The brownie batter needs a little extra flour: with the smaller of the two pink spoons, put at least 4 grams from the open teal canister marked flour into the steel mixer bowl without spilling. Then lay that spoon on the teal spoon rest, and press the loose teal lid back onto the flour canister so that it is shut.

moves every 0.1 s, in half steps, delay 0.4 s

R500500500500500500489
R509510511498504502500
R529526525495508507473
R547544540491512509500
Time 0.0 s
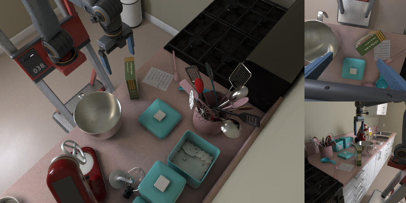C560 R458705415500600500566500575128e370629473

R559554549487516510460
R561560555483518510475
R566564556483520508479
R562564559482520504500
R562564559480520502484
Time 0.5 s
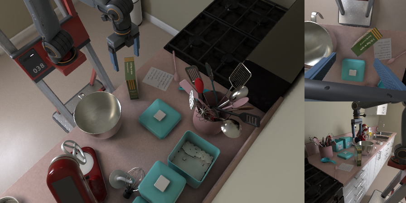C560 R465711421495600495571507570099e374630472

R560564559480520501500
R562566559479520497483
R560566557479518495500
R560566557479518493492
R558568559479518491500
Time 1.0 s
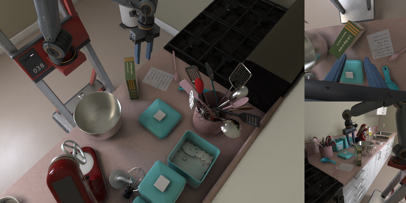C560 R480726435487597481581522555051e390632471

R556570559478518487500
R556570559478516485500
R556570558478516485500
R554572560480516482500
R554572558479514478500
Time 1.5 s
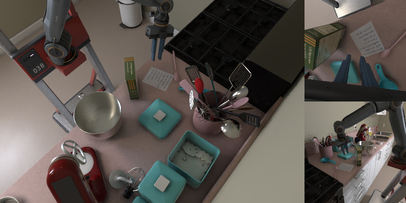C560 R498746452486592462591527533026e409638476

R554570558479512476500
R554572560481512474500
R547566555485510476500
R540554545487508477500
R528536531492504483500
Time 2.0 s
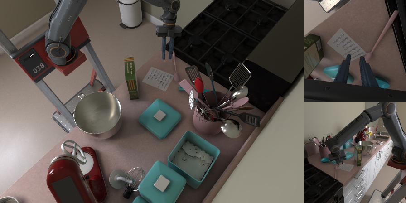C560 R512765467494584446598517514026e427649487

hold
R502500502500500498500
hold
hold
R500502498
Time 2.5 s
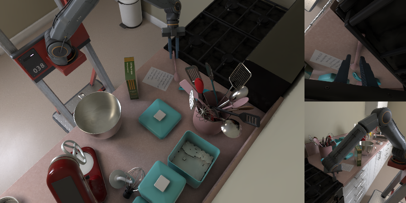C560 R523779479504577436600500506026e439662499

R502508498
R504510498
R506510499
R504510500
R504510500
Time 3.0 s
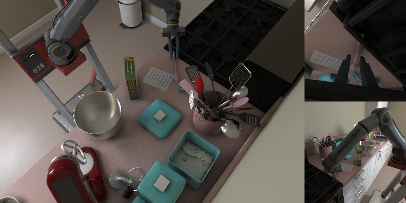C560 R523779479504577436600500506026e439662499

R502510498
R502512500
R500512500
R500512500
R500510500
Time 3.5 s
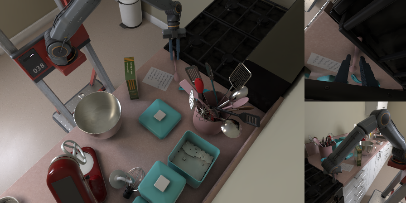C560 R524782479504577436600500506026e441664500

R500500500
hold
hold
hold
hold
hold
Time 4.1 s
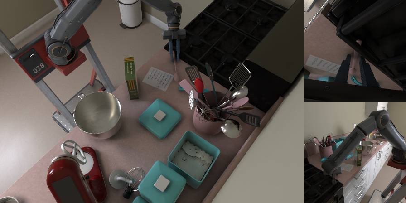C560 R524784479504577436600500506026e442665500

R500498500500500500487
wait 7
R500500500500500500487
hold
hold
hold
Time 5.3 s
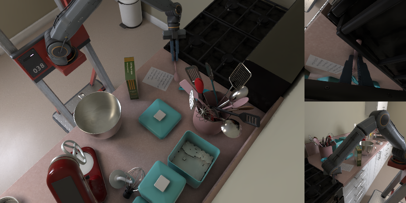C560 R524783479504577436600500506013e442665500

R500492498
R500482496
R501468490
R502456484
R500458484
hold
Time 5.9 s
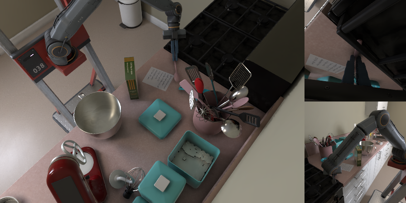C560 R524782479504577436600500506006e442665500

R500496496
hold
hold
R491482477506508499500
R482464452514518498500
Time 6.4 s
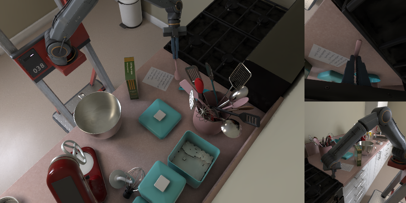C560 R524775476504577436600500506006e438660497

R473448427522526497500
R470442419524530495500
R469438411525530493500
R471438413527530493500
R473438413529530490500
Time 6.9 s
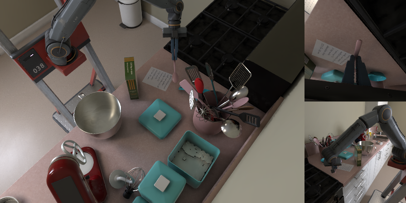C560 R522770469499581441600499497006e436657493

R477438414531530486500
R481438414530530484500
R485436413528528480500
R489436413528526478500
R491436412527526474500
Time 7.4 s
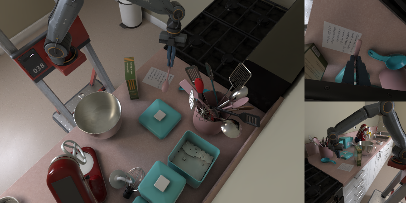C560 R514754446493593465595496469006e424646476

R495436412525524473500
R497434412522524469500
R503434409520524467500
R502434405520522467500
R504436405518522466500
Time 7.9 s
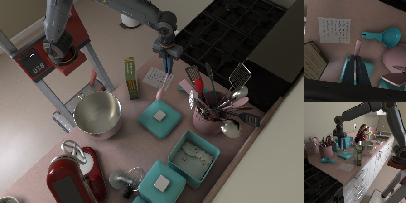C560 R510737423507599492582489444006e410640463

R506438401516522464500
R506438401512524464500
R505442397512524464500
R505446395512524464500
R504452391512524464500
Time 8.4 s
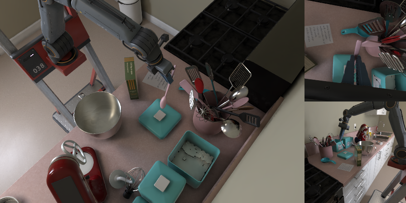C560 R511719398537593506564479426006e400637454

R504460389512526464500
R502468387512528464500
R502482385512530464500
R502494385514532466500
R502510389518532469500
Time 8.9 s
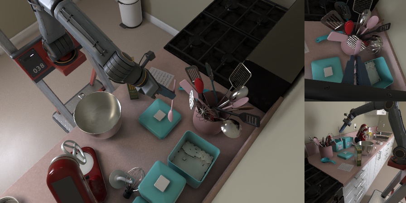C560 R512706373563577505541472413006e396638446

R505526393521532471500
R505548399521532473500
R507564410523532477500
R505570431522528483500
R506562453519522488500
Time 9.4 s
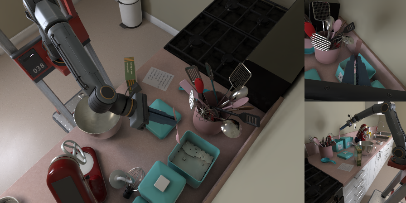C560 R513703340585553493505479402006e396643433

R503538477
R503514494504504498500
hold
hold
hold
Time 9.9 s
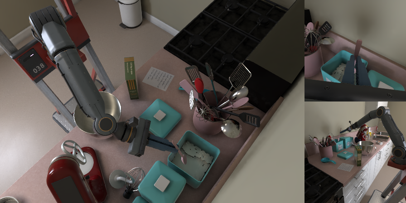C560 R514719321589540481479499402006e400652420

hold
R494536501
R488572501500498500500
R488586500
R492574499500498500500
R502562500
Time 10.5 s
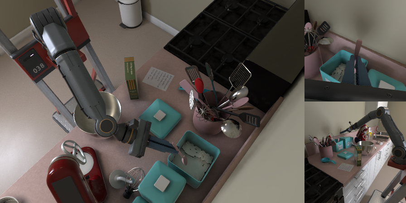C560 R514719321589540480478500402006e401652419

R510548499
R512540499
R512536499500500500515
R508522499
hold
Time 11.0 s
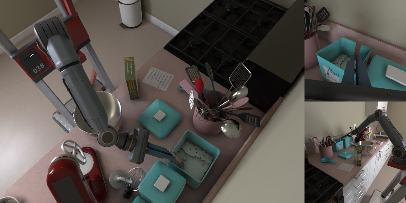C560 R512738321590540481480500402006e403658414

hold
hold
hold
R498500500498500502500
R488494501486496514500
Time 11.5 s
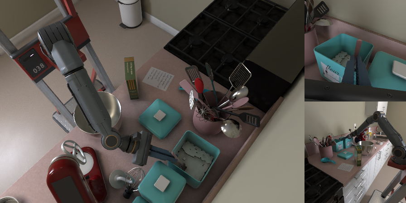C560 R515745320590540481480500402016e406661411

R478490505473492524505
R474486505466490531500
R476490503466488533503
R476490503468486530500
R478492503468484530500
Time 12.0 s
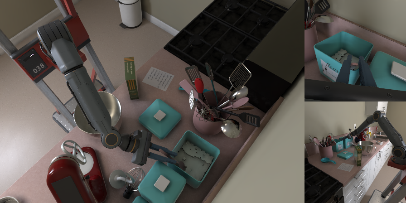C560 R513744320587544480482492402026e405660412

R480492504468482532500
R482490504470480532505
R484494502471480530500
R486494502471478530500
R488494503471476530500
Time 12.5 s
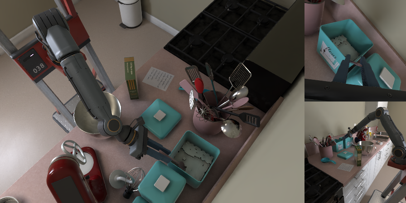C560 R507742321577558475498462408029e403653419

R488496501471474528500
R488498501473474528500
R490498501473472528500
R494498503473470528500
R496498500475470525500
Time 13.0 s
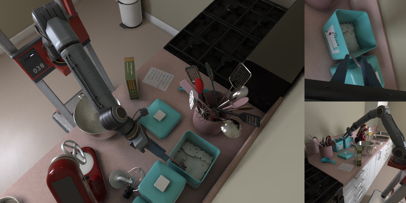C560 R503740322563571470532441426034e403650424

R496498500477468523500
R496500500477466523500
R498500500476466521500
R498500500478468519500
R498500500485478512500
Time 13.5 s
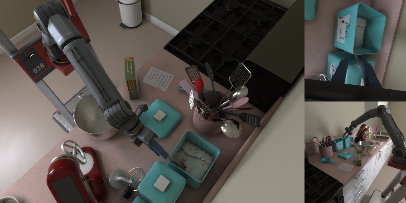C560 R501739322554578468563437455034e404650426

hold
hold
hold
hold
hold
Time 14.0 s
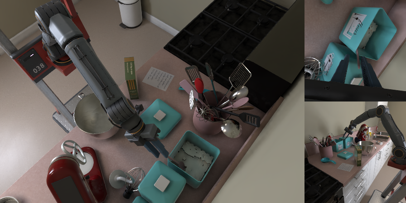C560 R500739322550580467581443484034e405650426

hold
hold
hold
hold
hold
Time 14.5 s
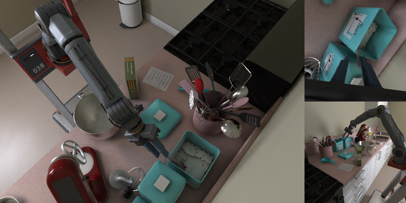C560 R500739322550580467581443484034e405650426

hold
hold
R507496493503492506483
R512492486503486512466
R510496487503490510500
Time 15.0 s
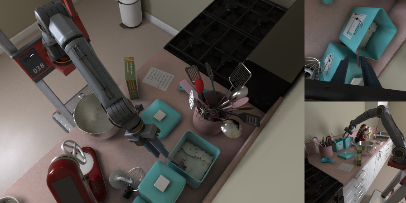C560 R500739322550580467581443484034e405650426

R503496496500496504500
hold
hold
hold
hold
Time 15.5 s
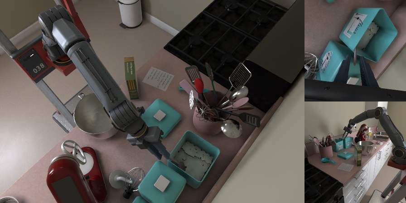C560 R502738320547584472585448488015e408653422

hold
hold
R514496512500502498500
R530494527498504496500
R537492538498502498500
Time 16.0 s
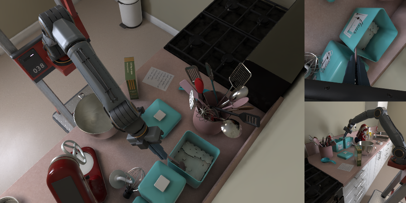C560 R502738320547584472585449488003e408654422

R536492542499500504500
R538490546501498512500
R538488548502498518500
R534500544502500514500
R527514539500500504500
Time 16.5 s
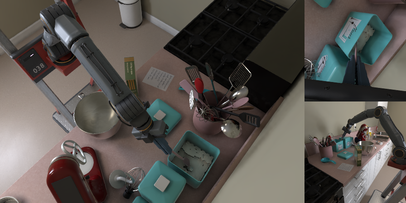C560 R508737326547583470584448488003e409652425

R521520526501500492500
R516520512500498486500
R510522499497498478500
R505524489497498474500
R504522481497498474500
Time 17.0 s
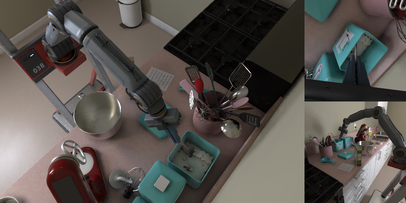C560 R516737336539587470589456488003e415653430

R507522477497498476500
R511520472498500480500
R514516470496500482500
R520512479496500484500
R519508492498500486500
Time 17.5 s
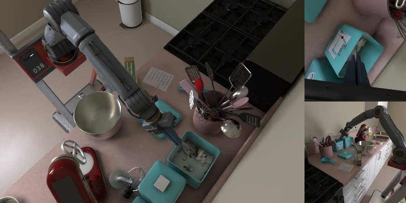C560 R519743335557577469578438490003e412651429

R514500502498500484500
R505498505498500482500
R493492505497500478500
R484488502497500476500
R480486502497500476500
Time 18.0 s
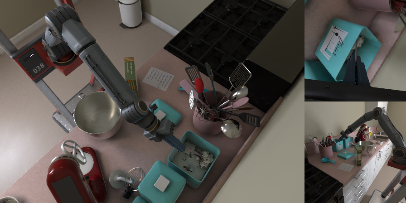C560 R523747331566568468570429492003e412654425

R480488504497500474500
R478490505496500470500
R478492505496500468500
R478494505494502468500
R482494504494504468500
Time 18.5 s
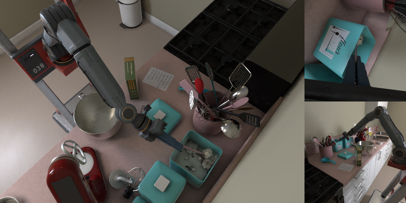C560 R520745332578553466554416494003e409652425

R486492504495504474500
R484488502498502480500
R478484501498502486500
R472484502499504490500
R470482506499506492500
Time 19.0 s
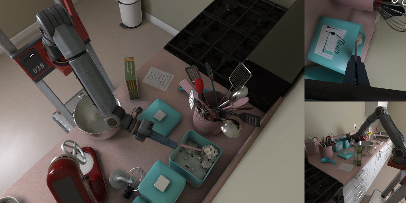C560 R515743333589528463529404497003e406652423

R470480506499508494500
R473474507497508494500
R475472509497508494500
R475468507499508492500
R472464503499506492500
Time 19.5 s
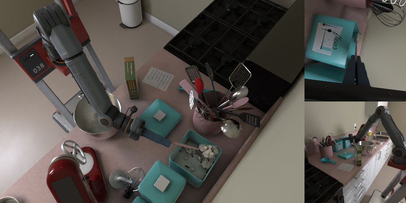C560 R509740334590518460519402498003e404651423

R472462500497504490500
R471464498497504488500
R475466495496502486500
R479470495496502486500
R485478494497500488500
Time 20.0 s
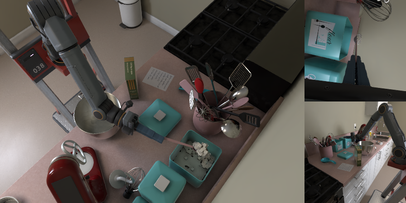C560 R501731336588512453512401498003e399646429

R492482497497500490500
R496490499
hold
hold
hold
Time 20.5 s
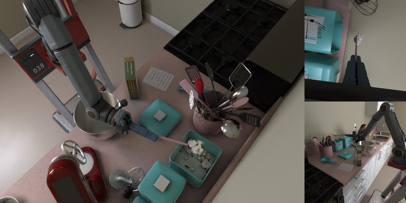C560 R495724335587502452503400501003e396645429

hold
R496498502
R491498505
R481498508500500498500
R473498511
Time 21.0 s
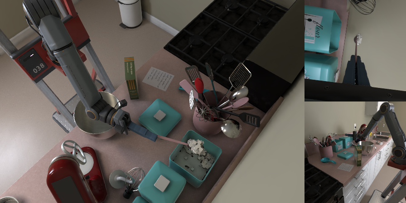C560 R495723335587500451501400502003e396645429

R464498517
R456496520500500498500
R444498523500498498500
R433498527
R423498530500496498500
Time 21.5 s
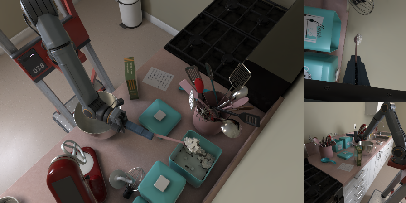C560 R490722337587499451500400502003e394644430

R419498532500494498500
R411500529500492500500
R407498530500492500500
R405498526500490500500
R404498524500488500500
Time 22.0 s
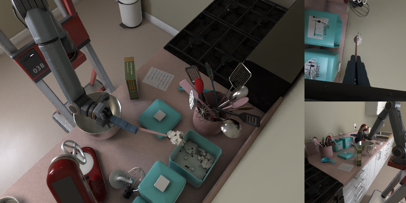C560 R473722344588498453499400502003e386640435

R404498522500488500500
R406498522500486500500
R406500522500486502500
R406500520500486502500
R406500520498484500500
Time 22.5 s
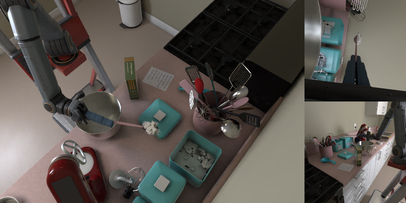C560 R448722351592499461499400502003e374637438

R407502516500484500500
R411504513500482500500
R419504512500482502500
R424508507500484502500
R429508509498484500500
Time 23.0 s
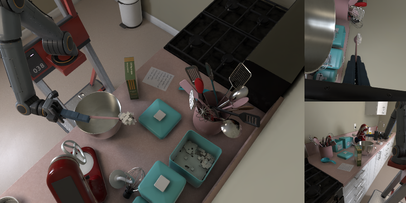C560 R426722357596500472500400502003e363636438

R433510508498486500500
R437510510500488502500
R441514513500492502500
R445518513500494502500
R451524510498496502500
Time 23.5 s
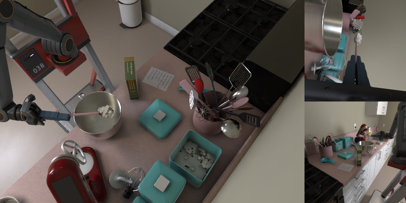C560 R402723360599501488501400502003e353640432

R457528509499496504500
R465528508
R470524506500498504500
R476522505
R482516504498500502500
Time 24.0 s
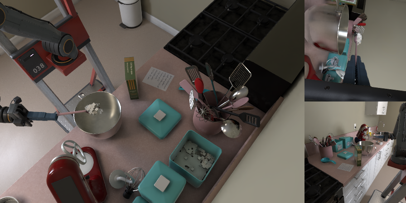C560 R388728364600503494504400503003e345643428

R490508503
R498502500
hold
hold
hold
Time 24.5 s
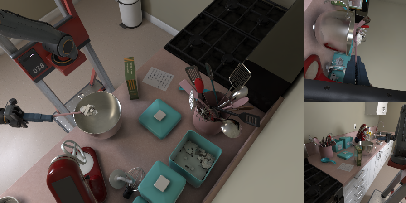C560 R381734365600506495506400503003e340646425

R498502500500500504500
R496506500499500510500
R496504500496500517500
R496500500495500523500
R498492500496500529500
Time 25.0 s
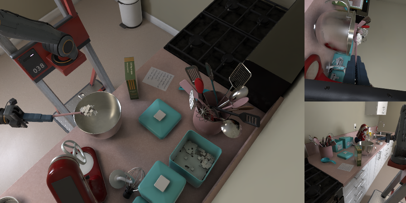C560 R381734365600507495507400503003e340646425

R500486502494500533500
R508478501494500535500
R512474502495500537500
R521478503493500537500
R525482505492500535500
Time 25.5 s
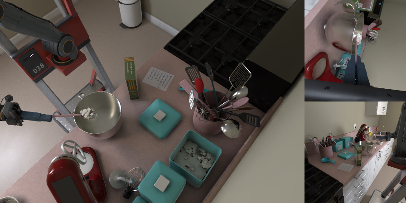C560 R380734365596526495527404507003e344641432

R529486506494500533500
R531488506494500531500
R529494506495500527500
R527500505497500523500
R525506503497500521500
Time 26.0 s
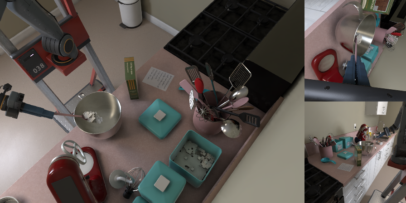C560 R384729366582556492557419512003e357633452

R525506505496500519500
R529498508495500523500
R538486511496500529500
R547464520496500529500
R548446528495500523500
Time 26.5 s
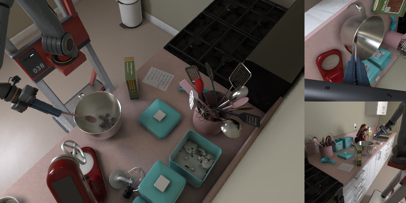C560 R392729367567573489574435515003e365630466

R544438531496498519500
R535444524498498514500
R522466511499500508500
hold
hold
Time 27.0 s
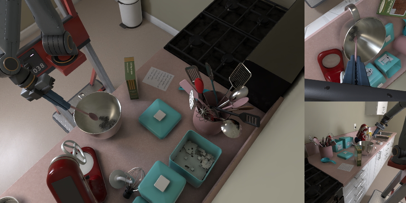C560 R403720372548586486587454518003e367630482

hold
R509504493497484506500
R520506485494468513500
R532512482492454519500
R536514483491446521500
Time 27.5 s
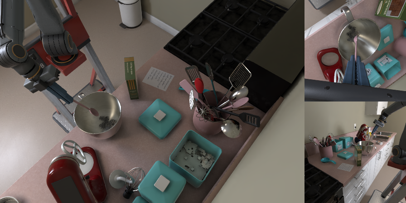C560 R406714375543589485590459518003e366630488

R540518485489442524500
R541518491489442524500
R542520499487442524500
R541524505489442524500
R538528511489442524500
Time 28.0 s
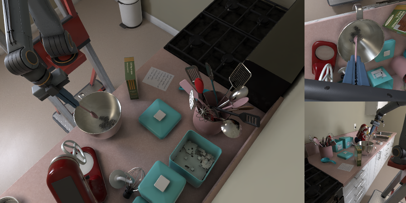C560 R413717371533594493582475552003e366629478

R536530516489442526500
R533532522489442526500
R529536525489442524500
R521532524490450519500
R515526520494462515500
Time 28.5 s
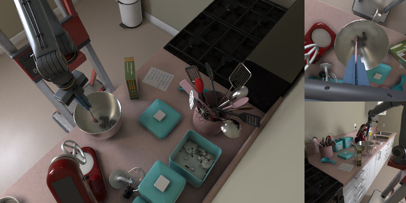C560 R423723371515599496550496586003e370630468

R507514511497480508500
hold
R500500500500500500500
hold
hold
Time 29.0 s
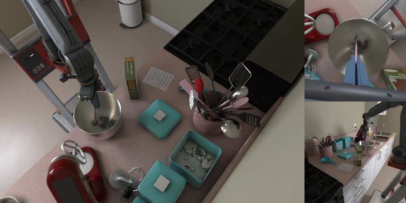C560 R430731377498599490505510599003e373630466

R500504500
R500508500
R500512502
R500512502
R500512500
R500510500
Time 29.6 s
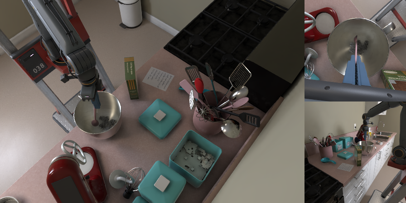C560 R430732377497599489502511599003e374630466

R500510500
R500512500
R500512500
R500510500
R500510500
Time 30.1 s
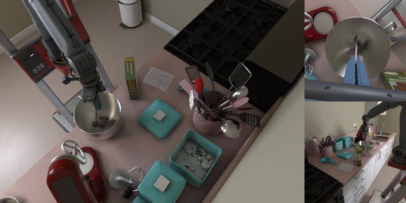C560 R430735377497599489502511599003e374630466

R500512500
R500510500
R500500500
hold
hold
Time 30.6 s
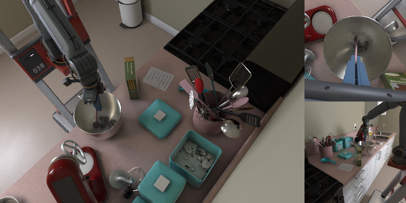C560 R430738377497599490502511599003e375630465

hold
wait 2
R496498497500506500500
R489496493500514500500
R485496494500522500500
R485498496500530502500
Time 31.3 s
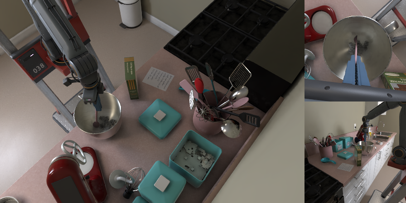C560 R430738377497599490502511599003e375630465

R486498498500536502500
R488500500500542500500
R488500501500546500500
R492502503500548504500
R495504505502548504500
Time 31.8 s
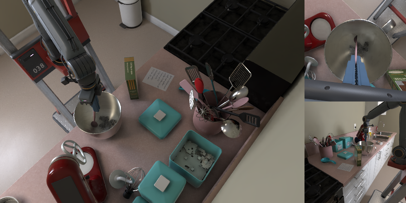C560 R428738376496599490514510598003e375630464

R499504506502546504500
R499502504502544502500
R500502504502546502500
R499502504502548502500
R501502506502546502500
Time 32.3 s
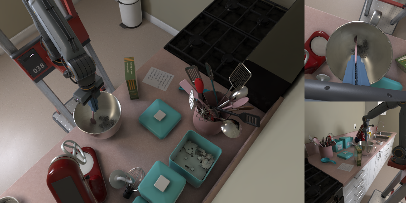C560 R426737376492599492555511583003e375630463

R501502506502546502500
R500502504502548502500
R500502504502548502500
R500502504502546500500
R503502506502546500500
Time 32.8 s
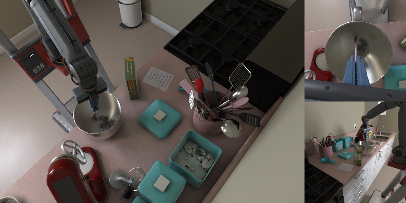C560 R426737377490599496584511553003e377631461

R503502506504548500500
R502502504504548500500
R502502504502546500500
R502502504502546500500
R504502503502546500500
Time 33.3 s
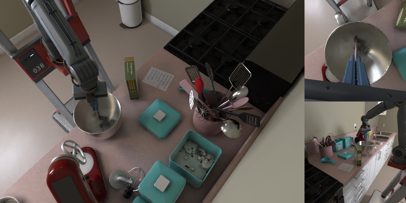C560 R426737378489599500599511512003e378631459

R504502501504548500500
R506502503502548498500
R504502503502546498500
R504500503502546498500
R504502500502548498500
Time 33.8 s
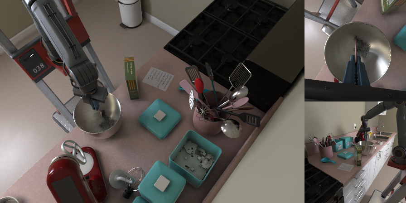C560 R427737378490599505595511470003e379632457

R504502500502548498500
R506502499502546498500
R506500501502546498500
R506500501502548498500
R504502500502552498500
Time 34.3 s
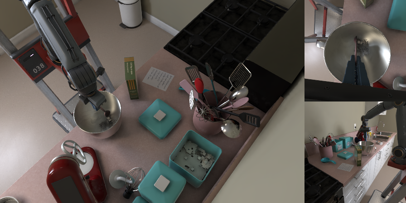C560 R427737378493599509573511433003e380632456

R504502498502556500500
R504502498504558500500
R504502498504560501500
R504500498504562501500
R502500498504562503500
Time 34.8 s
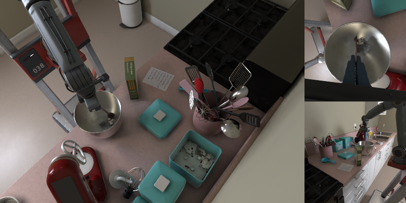C560 R428737378497599511537512408003e379632455

R498500496506562503500
R498498498507562505500
R496496500505560507500
R498496500505556509500
R498496498505550509500
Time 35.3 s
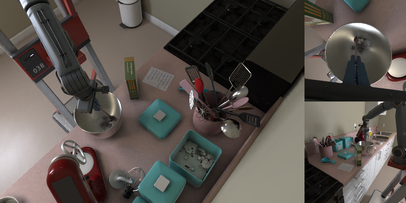C560 R428737377502599516482516403003e379633453

R498498498501536510500
R496496499499524508500
R496496500499516506500
R494498499499512506500
R494498501497506506500
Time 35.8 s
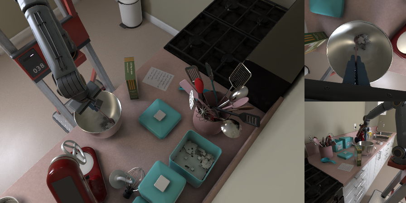C560 R428737377505598519434517427003e379633452

R494496501497502504500
R500488502498498502500
R506482499500492502500
R508472501496482502500
R506466503490472503500
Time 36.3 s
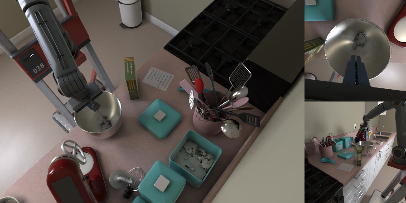C560 R426736377501598517423512437003e379633453

R502462500486468504500
R497468494486470504500
R496482497492482503500
R498494498
R500500498500498500500
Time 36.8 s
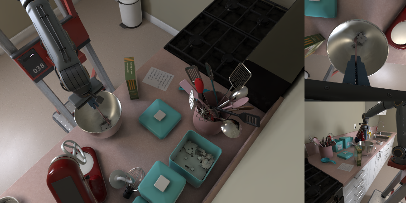C560 R427730377497599513431507428003e379632456

hold
hold
R494498501501480508500
R490498499504460516500
R490502499507444521500
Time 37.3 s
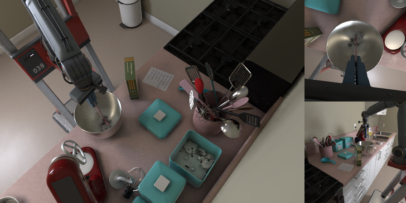C560 R427726377493600506442501418003e378631459

R492506501509436525500
R499508504509430527500
R502514504509430527500
R500526504509432525500
R499536504511438521500
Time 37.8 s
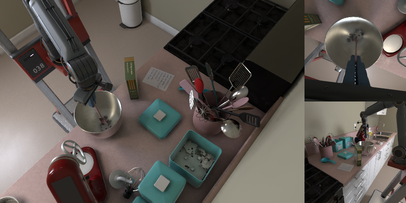C560 R425726377482598505465499407003e380632457

R498536502510452515500
R500532500507470507500
R500518500504486503500
hold
hold
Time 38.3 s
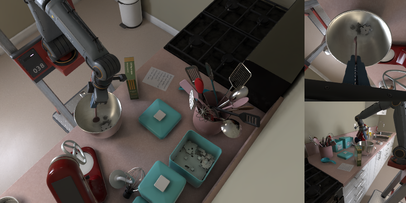C560 R425731378459591495525506404003e387633454

hold
R500504498500484502500
R498508498500468504500
R496506499500456504500
R496504499500448504500
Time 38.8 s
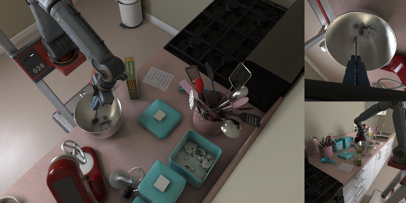C560 R425736377456590493539511408003e388634454

R498502496500446502500
R499502494500448502500
R499500494500448502500
R501500494498448502500
R501500494498448500500
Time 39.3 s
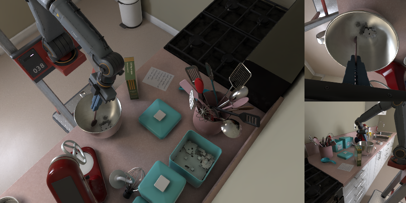C560 R425737377457589482560513421003e385632458

R503502496498448500500
R503500496498446500500
R503500496498446500500
R503500496498448500500
R503500496498448500500
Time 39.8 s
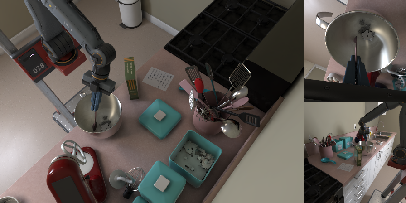C560 R425737376472589463592514462003e376630467

R505500495498446500500
R506500497498446498500
R506500497498448498500
R504500498498450498500
R504500500498452500500
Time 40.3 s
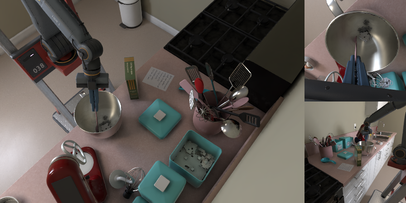C560 R426737375490589455599514505003e366629476

R504500500498454500500
R506500499500456500500
R506500499500456500500
R504500501498456498500
R504500501498456498500
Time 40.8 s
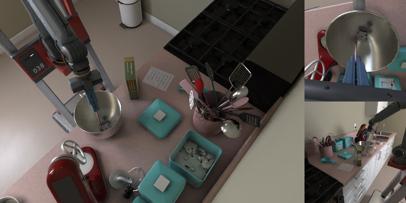C560 R427737375513588455585513550003e361630484

R504500501500456500500
R504500503500452500500
R504500503500450500500
R502500504500448500500
R502502504500446500500
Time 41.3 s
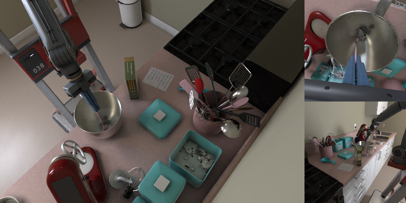C560 R428737375529588463559514580003e362630485

R505500505498446498500
R505500505500446500500
R502500504500446500500
R500500504500446500500
R501500506500446498500
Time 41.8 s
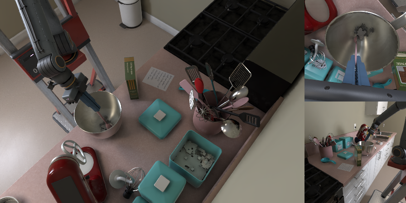C560 R429737376543588482514513598003e366629478

R501500506500448500500
R499502506500448500500
R499500506500446500500
R499500504500446500500
R499500504500448500500
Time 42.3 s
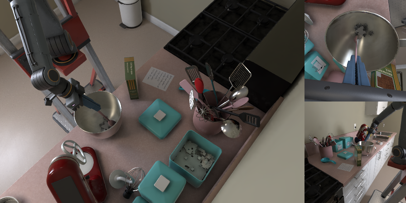C560 R430737378547588504465514593003e370630466

R497500504500448498500
R497500504500448498500
R499500504500448500500
R499500504500450502500
R496500502500454502500
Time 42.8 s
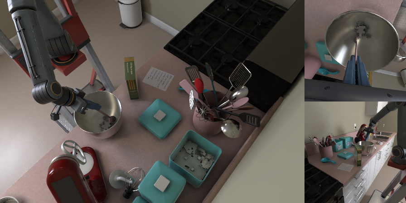C560 R430737379539589526426514566003e374632453

R494500501498458502500
R494498499498464502500
R496498499497474504500
R498498498497484506500
R498496498495490507500
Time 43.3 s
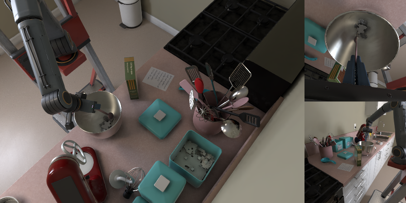C560 R429737380523589540404513525003e379635443

R498496496495492507500
R498496496495494507500
R498500496495498507500
R498498496495500507500
R500498496495500507500
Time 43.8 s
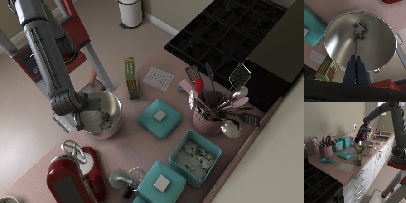C560 R428737380509590542400509503003e382636441

R500498496495500505500
R500494498496502502500
R500486502498508502500
R503476506500512500500
R501464510498524502500
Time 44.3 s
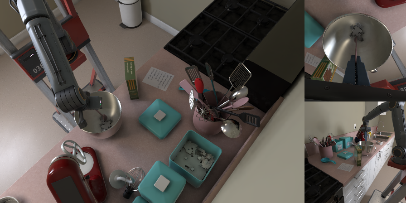C560 R427736378503593537400503500003e383636442

R501458510497536506500
R501456510497540508500
R501460506497536506500
R499474504499522504500
R500490502500508502500
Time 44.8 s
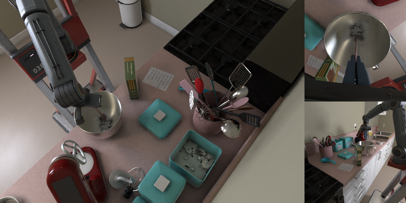C560 R427732379504594535400501507003e381635446

hold
R500500500
hold
R500500496492500499500
R499502490484498498500
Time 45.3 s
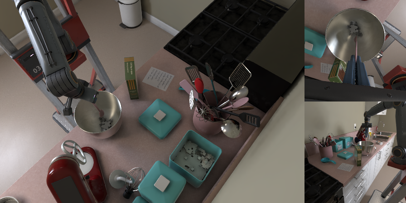C560 R427723381508595531406497535003e378633452

R499506490474496499500
R501514492468496498500
R500524500466496498500
R498536502466494498500
R498544502474494499500
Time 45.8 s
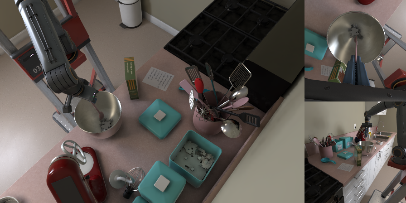C560 R427724379508597524406500534003e377632454

R500546500484496498500
R501540496492498499500
R500528500
R500514500498500500500
hold
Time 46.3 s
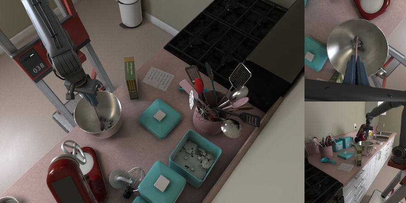C560 R427732379509600497405510528003e371630468

R500500500
hold
hold
hold
R501500496
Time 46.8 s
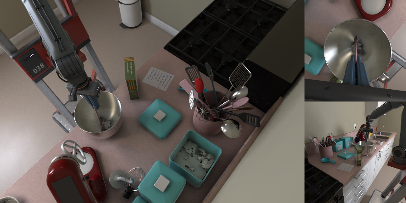C560 R427737379510599494404511527003e371630468

R501500492
R500500488
R500500488
R500500500
hold
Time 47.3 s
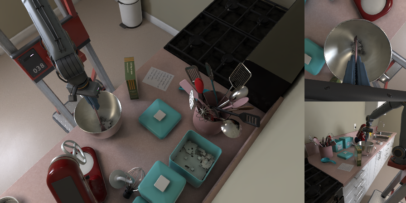C560 R427738378510599494404511527003e371630468

hold
hold
hold
hold
hold
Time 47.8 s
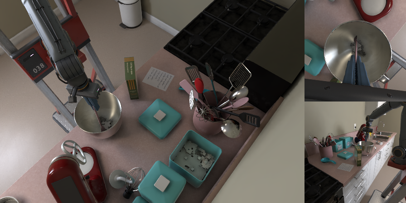C560 R427738378510599494404511527003e372630467

hold
hold
hold
hold
R503498492
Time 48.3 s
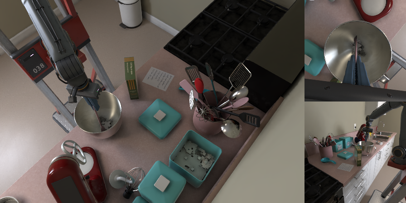C560 R427738378510599494404511527003e372630467

R504498483
R502500486
hold
hold
hold
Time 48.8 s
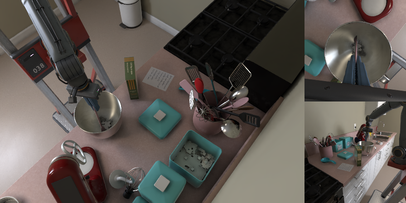C560 R428737377509599495404511527003e372630467

hold
R500500498496510500500
R498498500496524500500
R497498504498536500500
R497498504500542500500
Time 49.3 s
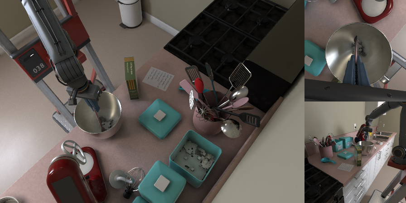C560 R428737376509599496404510527003e373630465

R496498502500548500500
R496498500500552500500
R496500500500556500500
R496500500500560502500
R498500502500560502500
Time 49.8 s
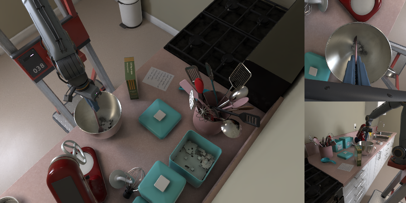C560 R427737376508599492413511549003e372630467

R498500502500560500500
R498500502500560500500
R496500500500562500500
R498500502500562500500
R497500504500560500500
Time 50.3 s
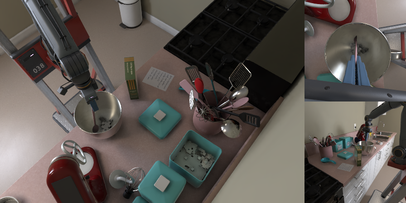C560 R426737377502599489454511588003e372630468

R499500504500560500500
R498500502500560500500
R498500502500560502500
R500500502500560500500
R499500504502560500500
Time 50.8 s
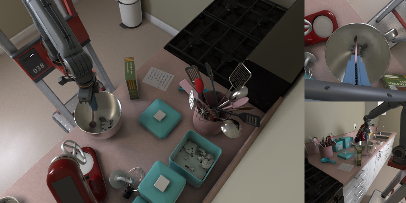C560 R426737377496599489508511599003e373630467

R499500506502560500500
R500500504500560502500
R500500504500562502500
R502502502502562502500
R500502504502560500500
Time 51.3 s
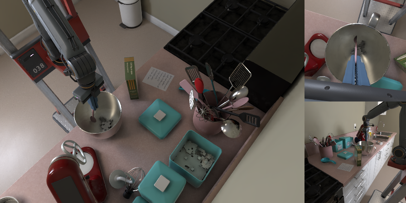C560 R425736378491599493559511580003e375630464

R501502506502560500500
R501500506502560500500
R502502504502560502500
R502502504502562500500
R502502504502562500500
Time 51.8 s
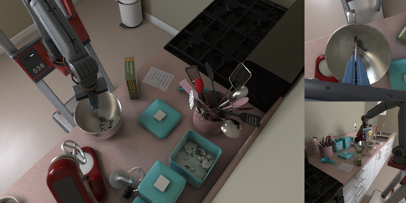C560 R426736379489599498593511536003e377631461

R502500504502560500500
R504502503502560500500
R504502501502560500500
R504502501502560500500
R504502501502560498500
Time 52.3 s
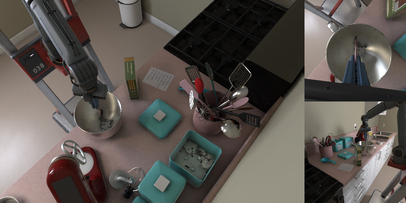C560 R426736379490599503599511487003e378631459

R504500501502562498500
R504500500502562498500
R504502500502562500500
R504500500502562500500
R504502498502566502500
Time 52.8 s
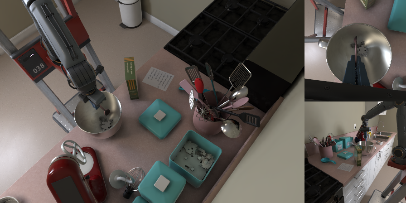C560 R427736379493599509577511437003e379632457

R501504496504572501500
R500504496507572505500
R500502498507572505500
R500502498507572507500
R498500500507572509500
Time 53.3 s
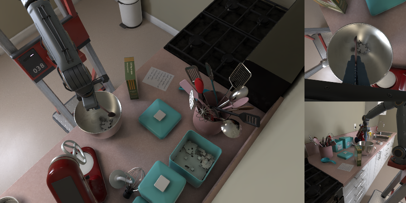C560 R428737379499599512529512405003e379632456

R500498500507570511500
R500496502505566511500
R500496500503550510500
R500496498501532508500
R502494500501518508500
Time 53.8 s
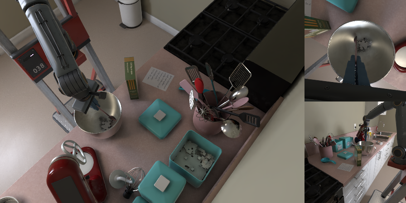C560 R428737379503598519457518411003e379632453

R506488501499508506500
R510480501499496506500
R512470502499482506500
R514462502497466506500
R511452505495452509500
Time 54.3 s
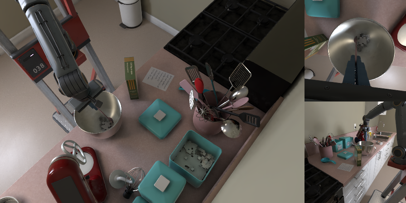C560 R428736379502598520429515431003e379633452

R505452509495446509500
R502460514497450508500
R499476510499470504500
R500492504500490502500
hold
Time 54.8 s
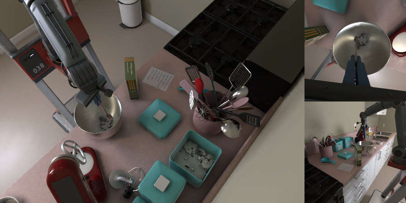C560 R431726379490598515449508414003e381633454

hold
R502472500498490500500
R504442500498480500500
R506416501496468499500
R508404501496462499500
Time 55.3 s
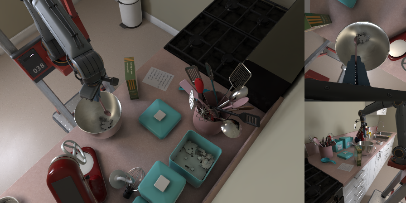C560 R431722381485598512465506406003e381632456

R510390503494458497500
R517394504491456491500
R525430521490458485500
R535476538492462481500
R550502546489464477500
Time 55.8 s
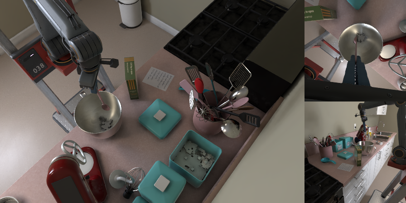C560 R432706381484598505486503401003e379631460

R563508549486466469500
R575516551486466466500
R583524550486466466500
R591534547486468468500
R594540545488470467500
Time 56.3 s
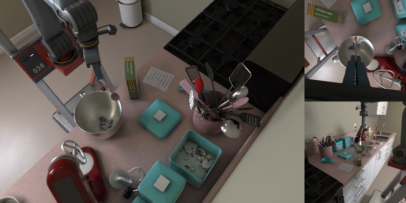C560 R442692389500600490526491404003e371630471

R596546542488472469500
R596548542488476471500
R594550543491478473500
R594552541491480473500
R592554541489484473500
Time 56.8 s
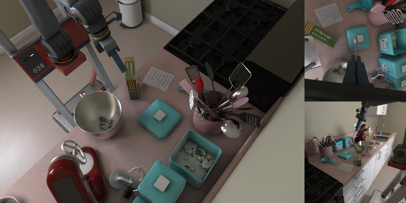C560 R462699401530594483545470416003e361630481

R588556541489486475500
R584556540489488475500
R581560538487490477500
R575562539485494478500
R571566535483496480500
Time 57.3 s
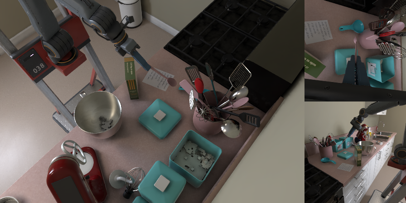C560 R490713413556580481551448431003e362630479

R565566532482498482500
R558568531480502484500
R550568530478506487500
R543570525474510489500
R537570520470510490500
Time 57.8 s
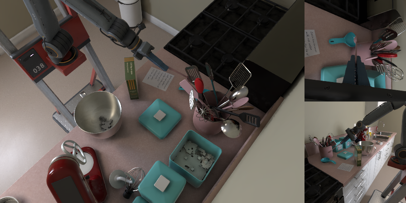C560 R510729422572565476544430443003e372630474

R529568519467512492500
R518564518463516495500
R510560519459518497500
R504548518462516501500
R500536516468514500500
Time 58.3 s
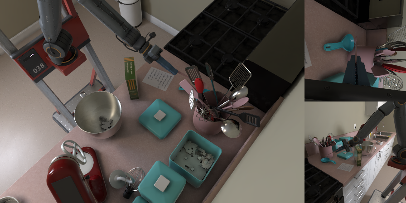C560 R521745429576551459533416457003e395633471

R497518510480510501500
R499508504
hold
hold
R506516497498500496500
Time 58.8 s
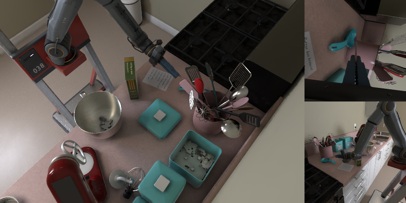C560 R524760434569531434528405484003e423645478

R511534493495500493500
R513542492495498491500
R507536495495498491500
R504532498
R502524500500500496529
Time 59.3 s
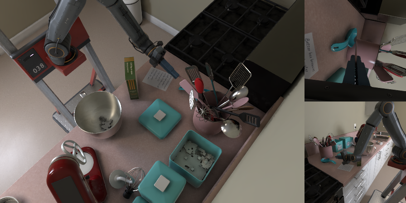C560 R525763434568528433526404487003e427648479

R500512500500500498500
hold
hold
hold
hold
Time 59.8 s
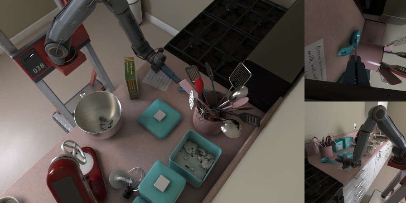C560 R526771433570522432521403489003e438657479

hold
hold
R483494508
R466488520
R448474533
R446460535500498502504
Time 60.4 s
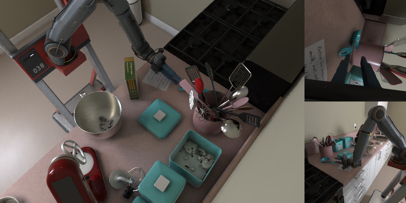C560 R526771433570522432521403490032e438657480

R469452526499490510500
R505456509497478521511
R530456498494466531500
R535456494493460537507
R531458486489456538500
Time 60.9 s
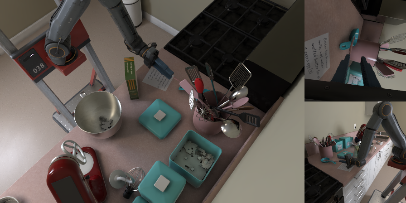C560 R516765439571523434522403490032e431651483

R524464479485456538506
R510470465483458538500
R500474456481460539507
R486480439479464539500
R475486431479466541506
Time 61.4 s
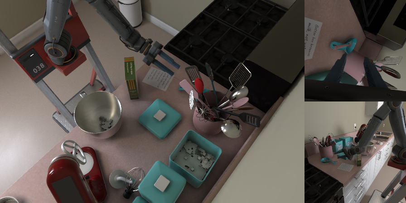C560 R523754438580541456550414510056e409638474

R462494420479470541500
R455498411479474541500
R448506406479476541500
R441512401481480541500
R439522397483482540500
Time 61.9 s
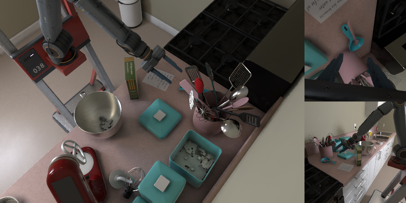C560 R520748423573563472568442545069e394633468

R441532397483484540500
R452550403485486540500
R465568414488488536500
R491578441491490525500
R508572471496492515500
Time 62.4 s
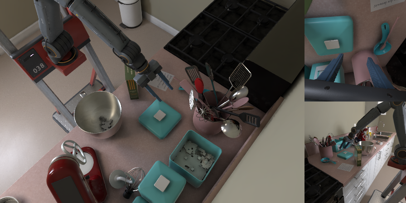C560 R505751398551581472571478567069e393634462

R511544493497496506500
R504516498
hold
hold
R500500502500500500496
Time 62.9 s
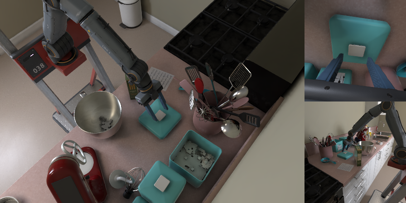C560 R501768382534589470567500575069e406640450

R500504502500498500500
R500508502
R498512502500498500500
R498512502500498500500
R498512502
R498512502500498500500
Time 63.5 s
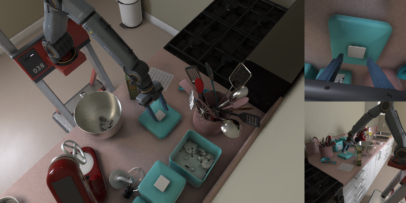C560 R501769382534589470567500575069e408641449

R500512502
R500510500
R500510500
R500510500
R500510500
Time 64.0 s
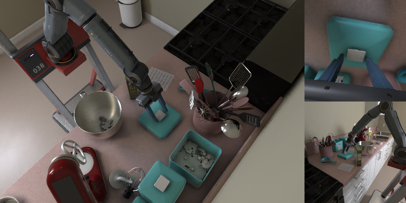C560 R501772382534589470565500576065e409642449

R500500500
hold
hold
hold
hold
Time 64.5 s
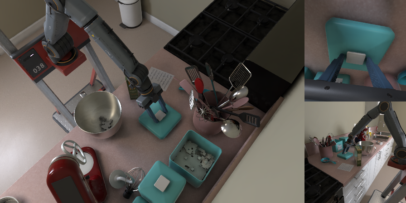C560 R501774382535589470565500576065e410643448

hold
R500500500500500500492
R500498500
hold
R500498500
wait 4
R500500500500500500460
R500500500500500500460
R500500500500500500490
R500500500500500500490
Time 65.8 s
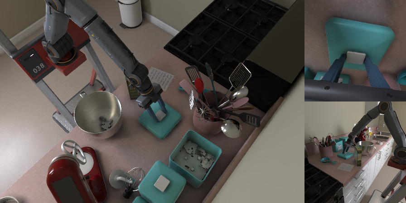C560 R501774382534589470565500576057e410642448

R500492500500500500490
R500478500
R500460500
R500448500
R500456500
R500476500
hold
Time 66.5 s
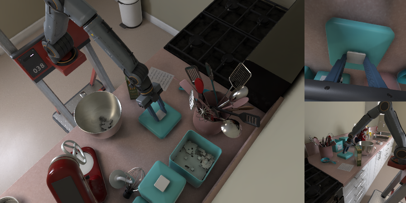C560 R501772382534589470565500576049e409642449

hold
hold
R492476481502504500500
R485452460502508500500
R480428440502512500500
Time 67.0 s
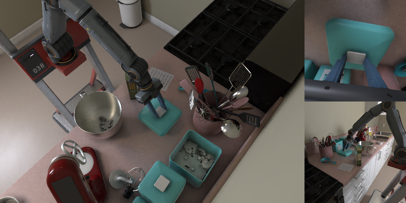C560 R501764382534589470565500576049e405640451

R481420430502512500500
R486412423500510500500
R496414424500506500500
R513416424498502500500
R524422420498498500500
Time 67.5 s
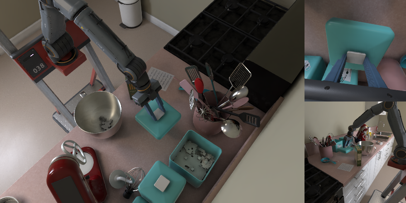C560 R498753373533590470569499572049e402638451

R541434422496494500500
R555446423494490501500
R569462427494488501500
R578478430496488500500
R585496435496488500500
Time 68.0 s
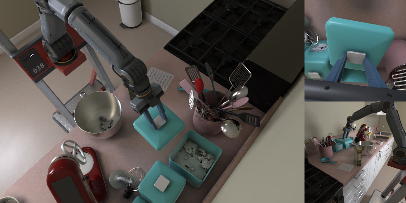C560 R500731353532590469571499570049e401640445

R587508441496490500500
R586522449498492498500
R581532454500494496500
R568536463503494496500
R551532473503498496500
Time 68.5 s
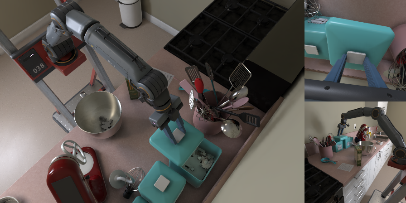C560 R519725334533590470563503578049e417654429

R529518486501500496500
hold
hold
hold
R500500498
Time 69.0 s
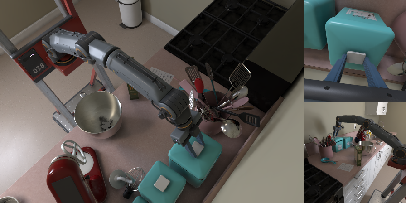C560 R536732325535590473560501580049e433680415

R501502494496500499500
R501504492492500497500
R501506494492500497500
R500508496
R502508500
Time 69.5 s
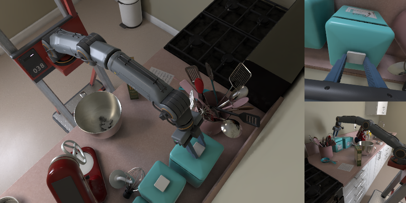C560 R537733324536589473560500580049e434681415

R502502504
R503502508
R503502508502500498500
R501502508504498498500
R497502506
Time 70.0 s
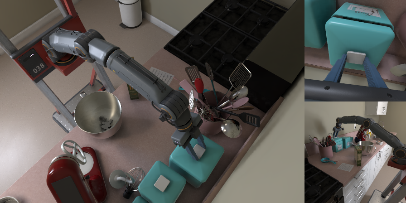C560 R537735323538587469560503580049e433678416

R493500507502500500500
R493500507
R493502507
R493502505502500502500
R493504505502500504500
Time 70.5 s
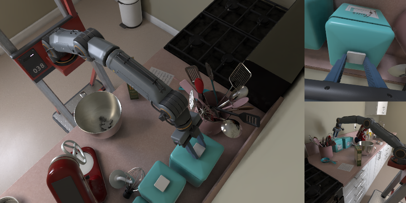C560 R538736325539587470559501581049e432677417

R494508503505500505500
R496508502
R498510500
R498514500500500502500
R498518500
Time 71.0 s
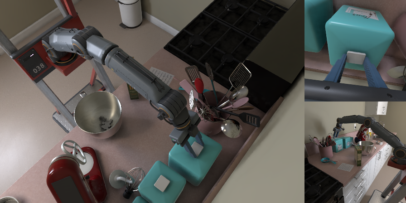C560 R536736326538588471559501580049e431675418

R496522502
R496528502
R496530502
R494534503
R495540505
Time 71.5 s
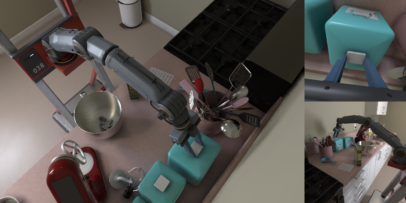C560 R535737326537589472559500580049e432676417

R493544505
R495548505
R493552505
R495556505
R502502498500500500500
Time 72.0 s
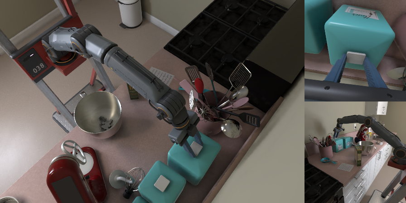C560 R535737327538588471560501580049e431674418

hold
hold
hold
hold
hold
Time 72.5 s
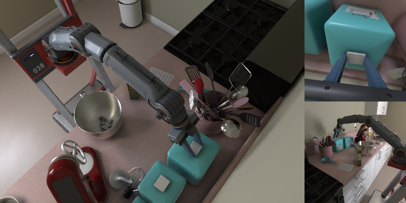C560 R535737327539587471560501580049e430672419

R500500500
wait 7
R500500500500500500518
hold
hold
hold
hold
hold
R498496502500500500503
R485476510
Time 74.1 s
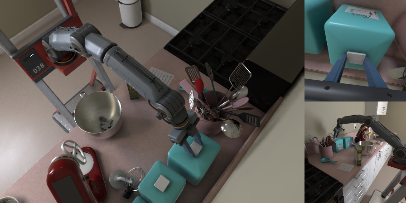C560 R535737327539587471560501580059e430673419

R470454520
R453444528
R440452536
R427458543
R419460546
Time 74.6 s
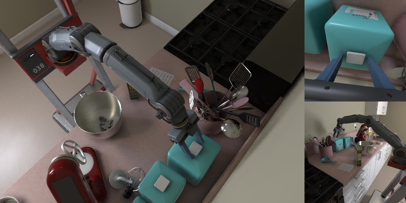C560 R534736327538588471560501580070e429671420

R413464547
R421468544
R453480528
R483494510
hold
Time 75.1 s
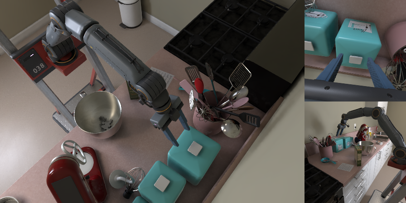C560 R518723337539587470560501580070e414652431

hold
hold
hold
hold
hold
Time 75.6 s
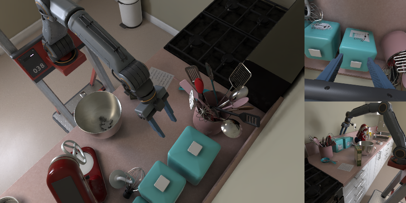C560 R507719343539587471560501580070e405644438

hold
hold
hold
hold
hold
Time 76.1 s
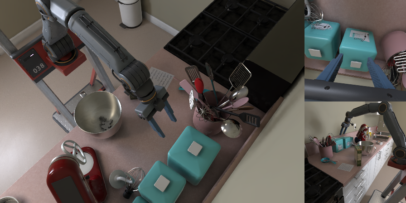C560 R507719343539588471560501580070e405644438

hold
hold
hold
hold
hold
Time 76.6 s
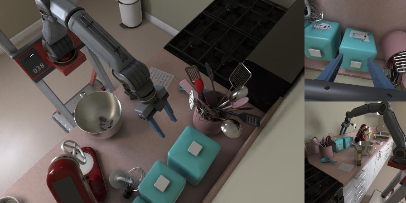C560 R507719343539588471560501580070e405644438

done
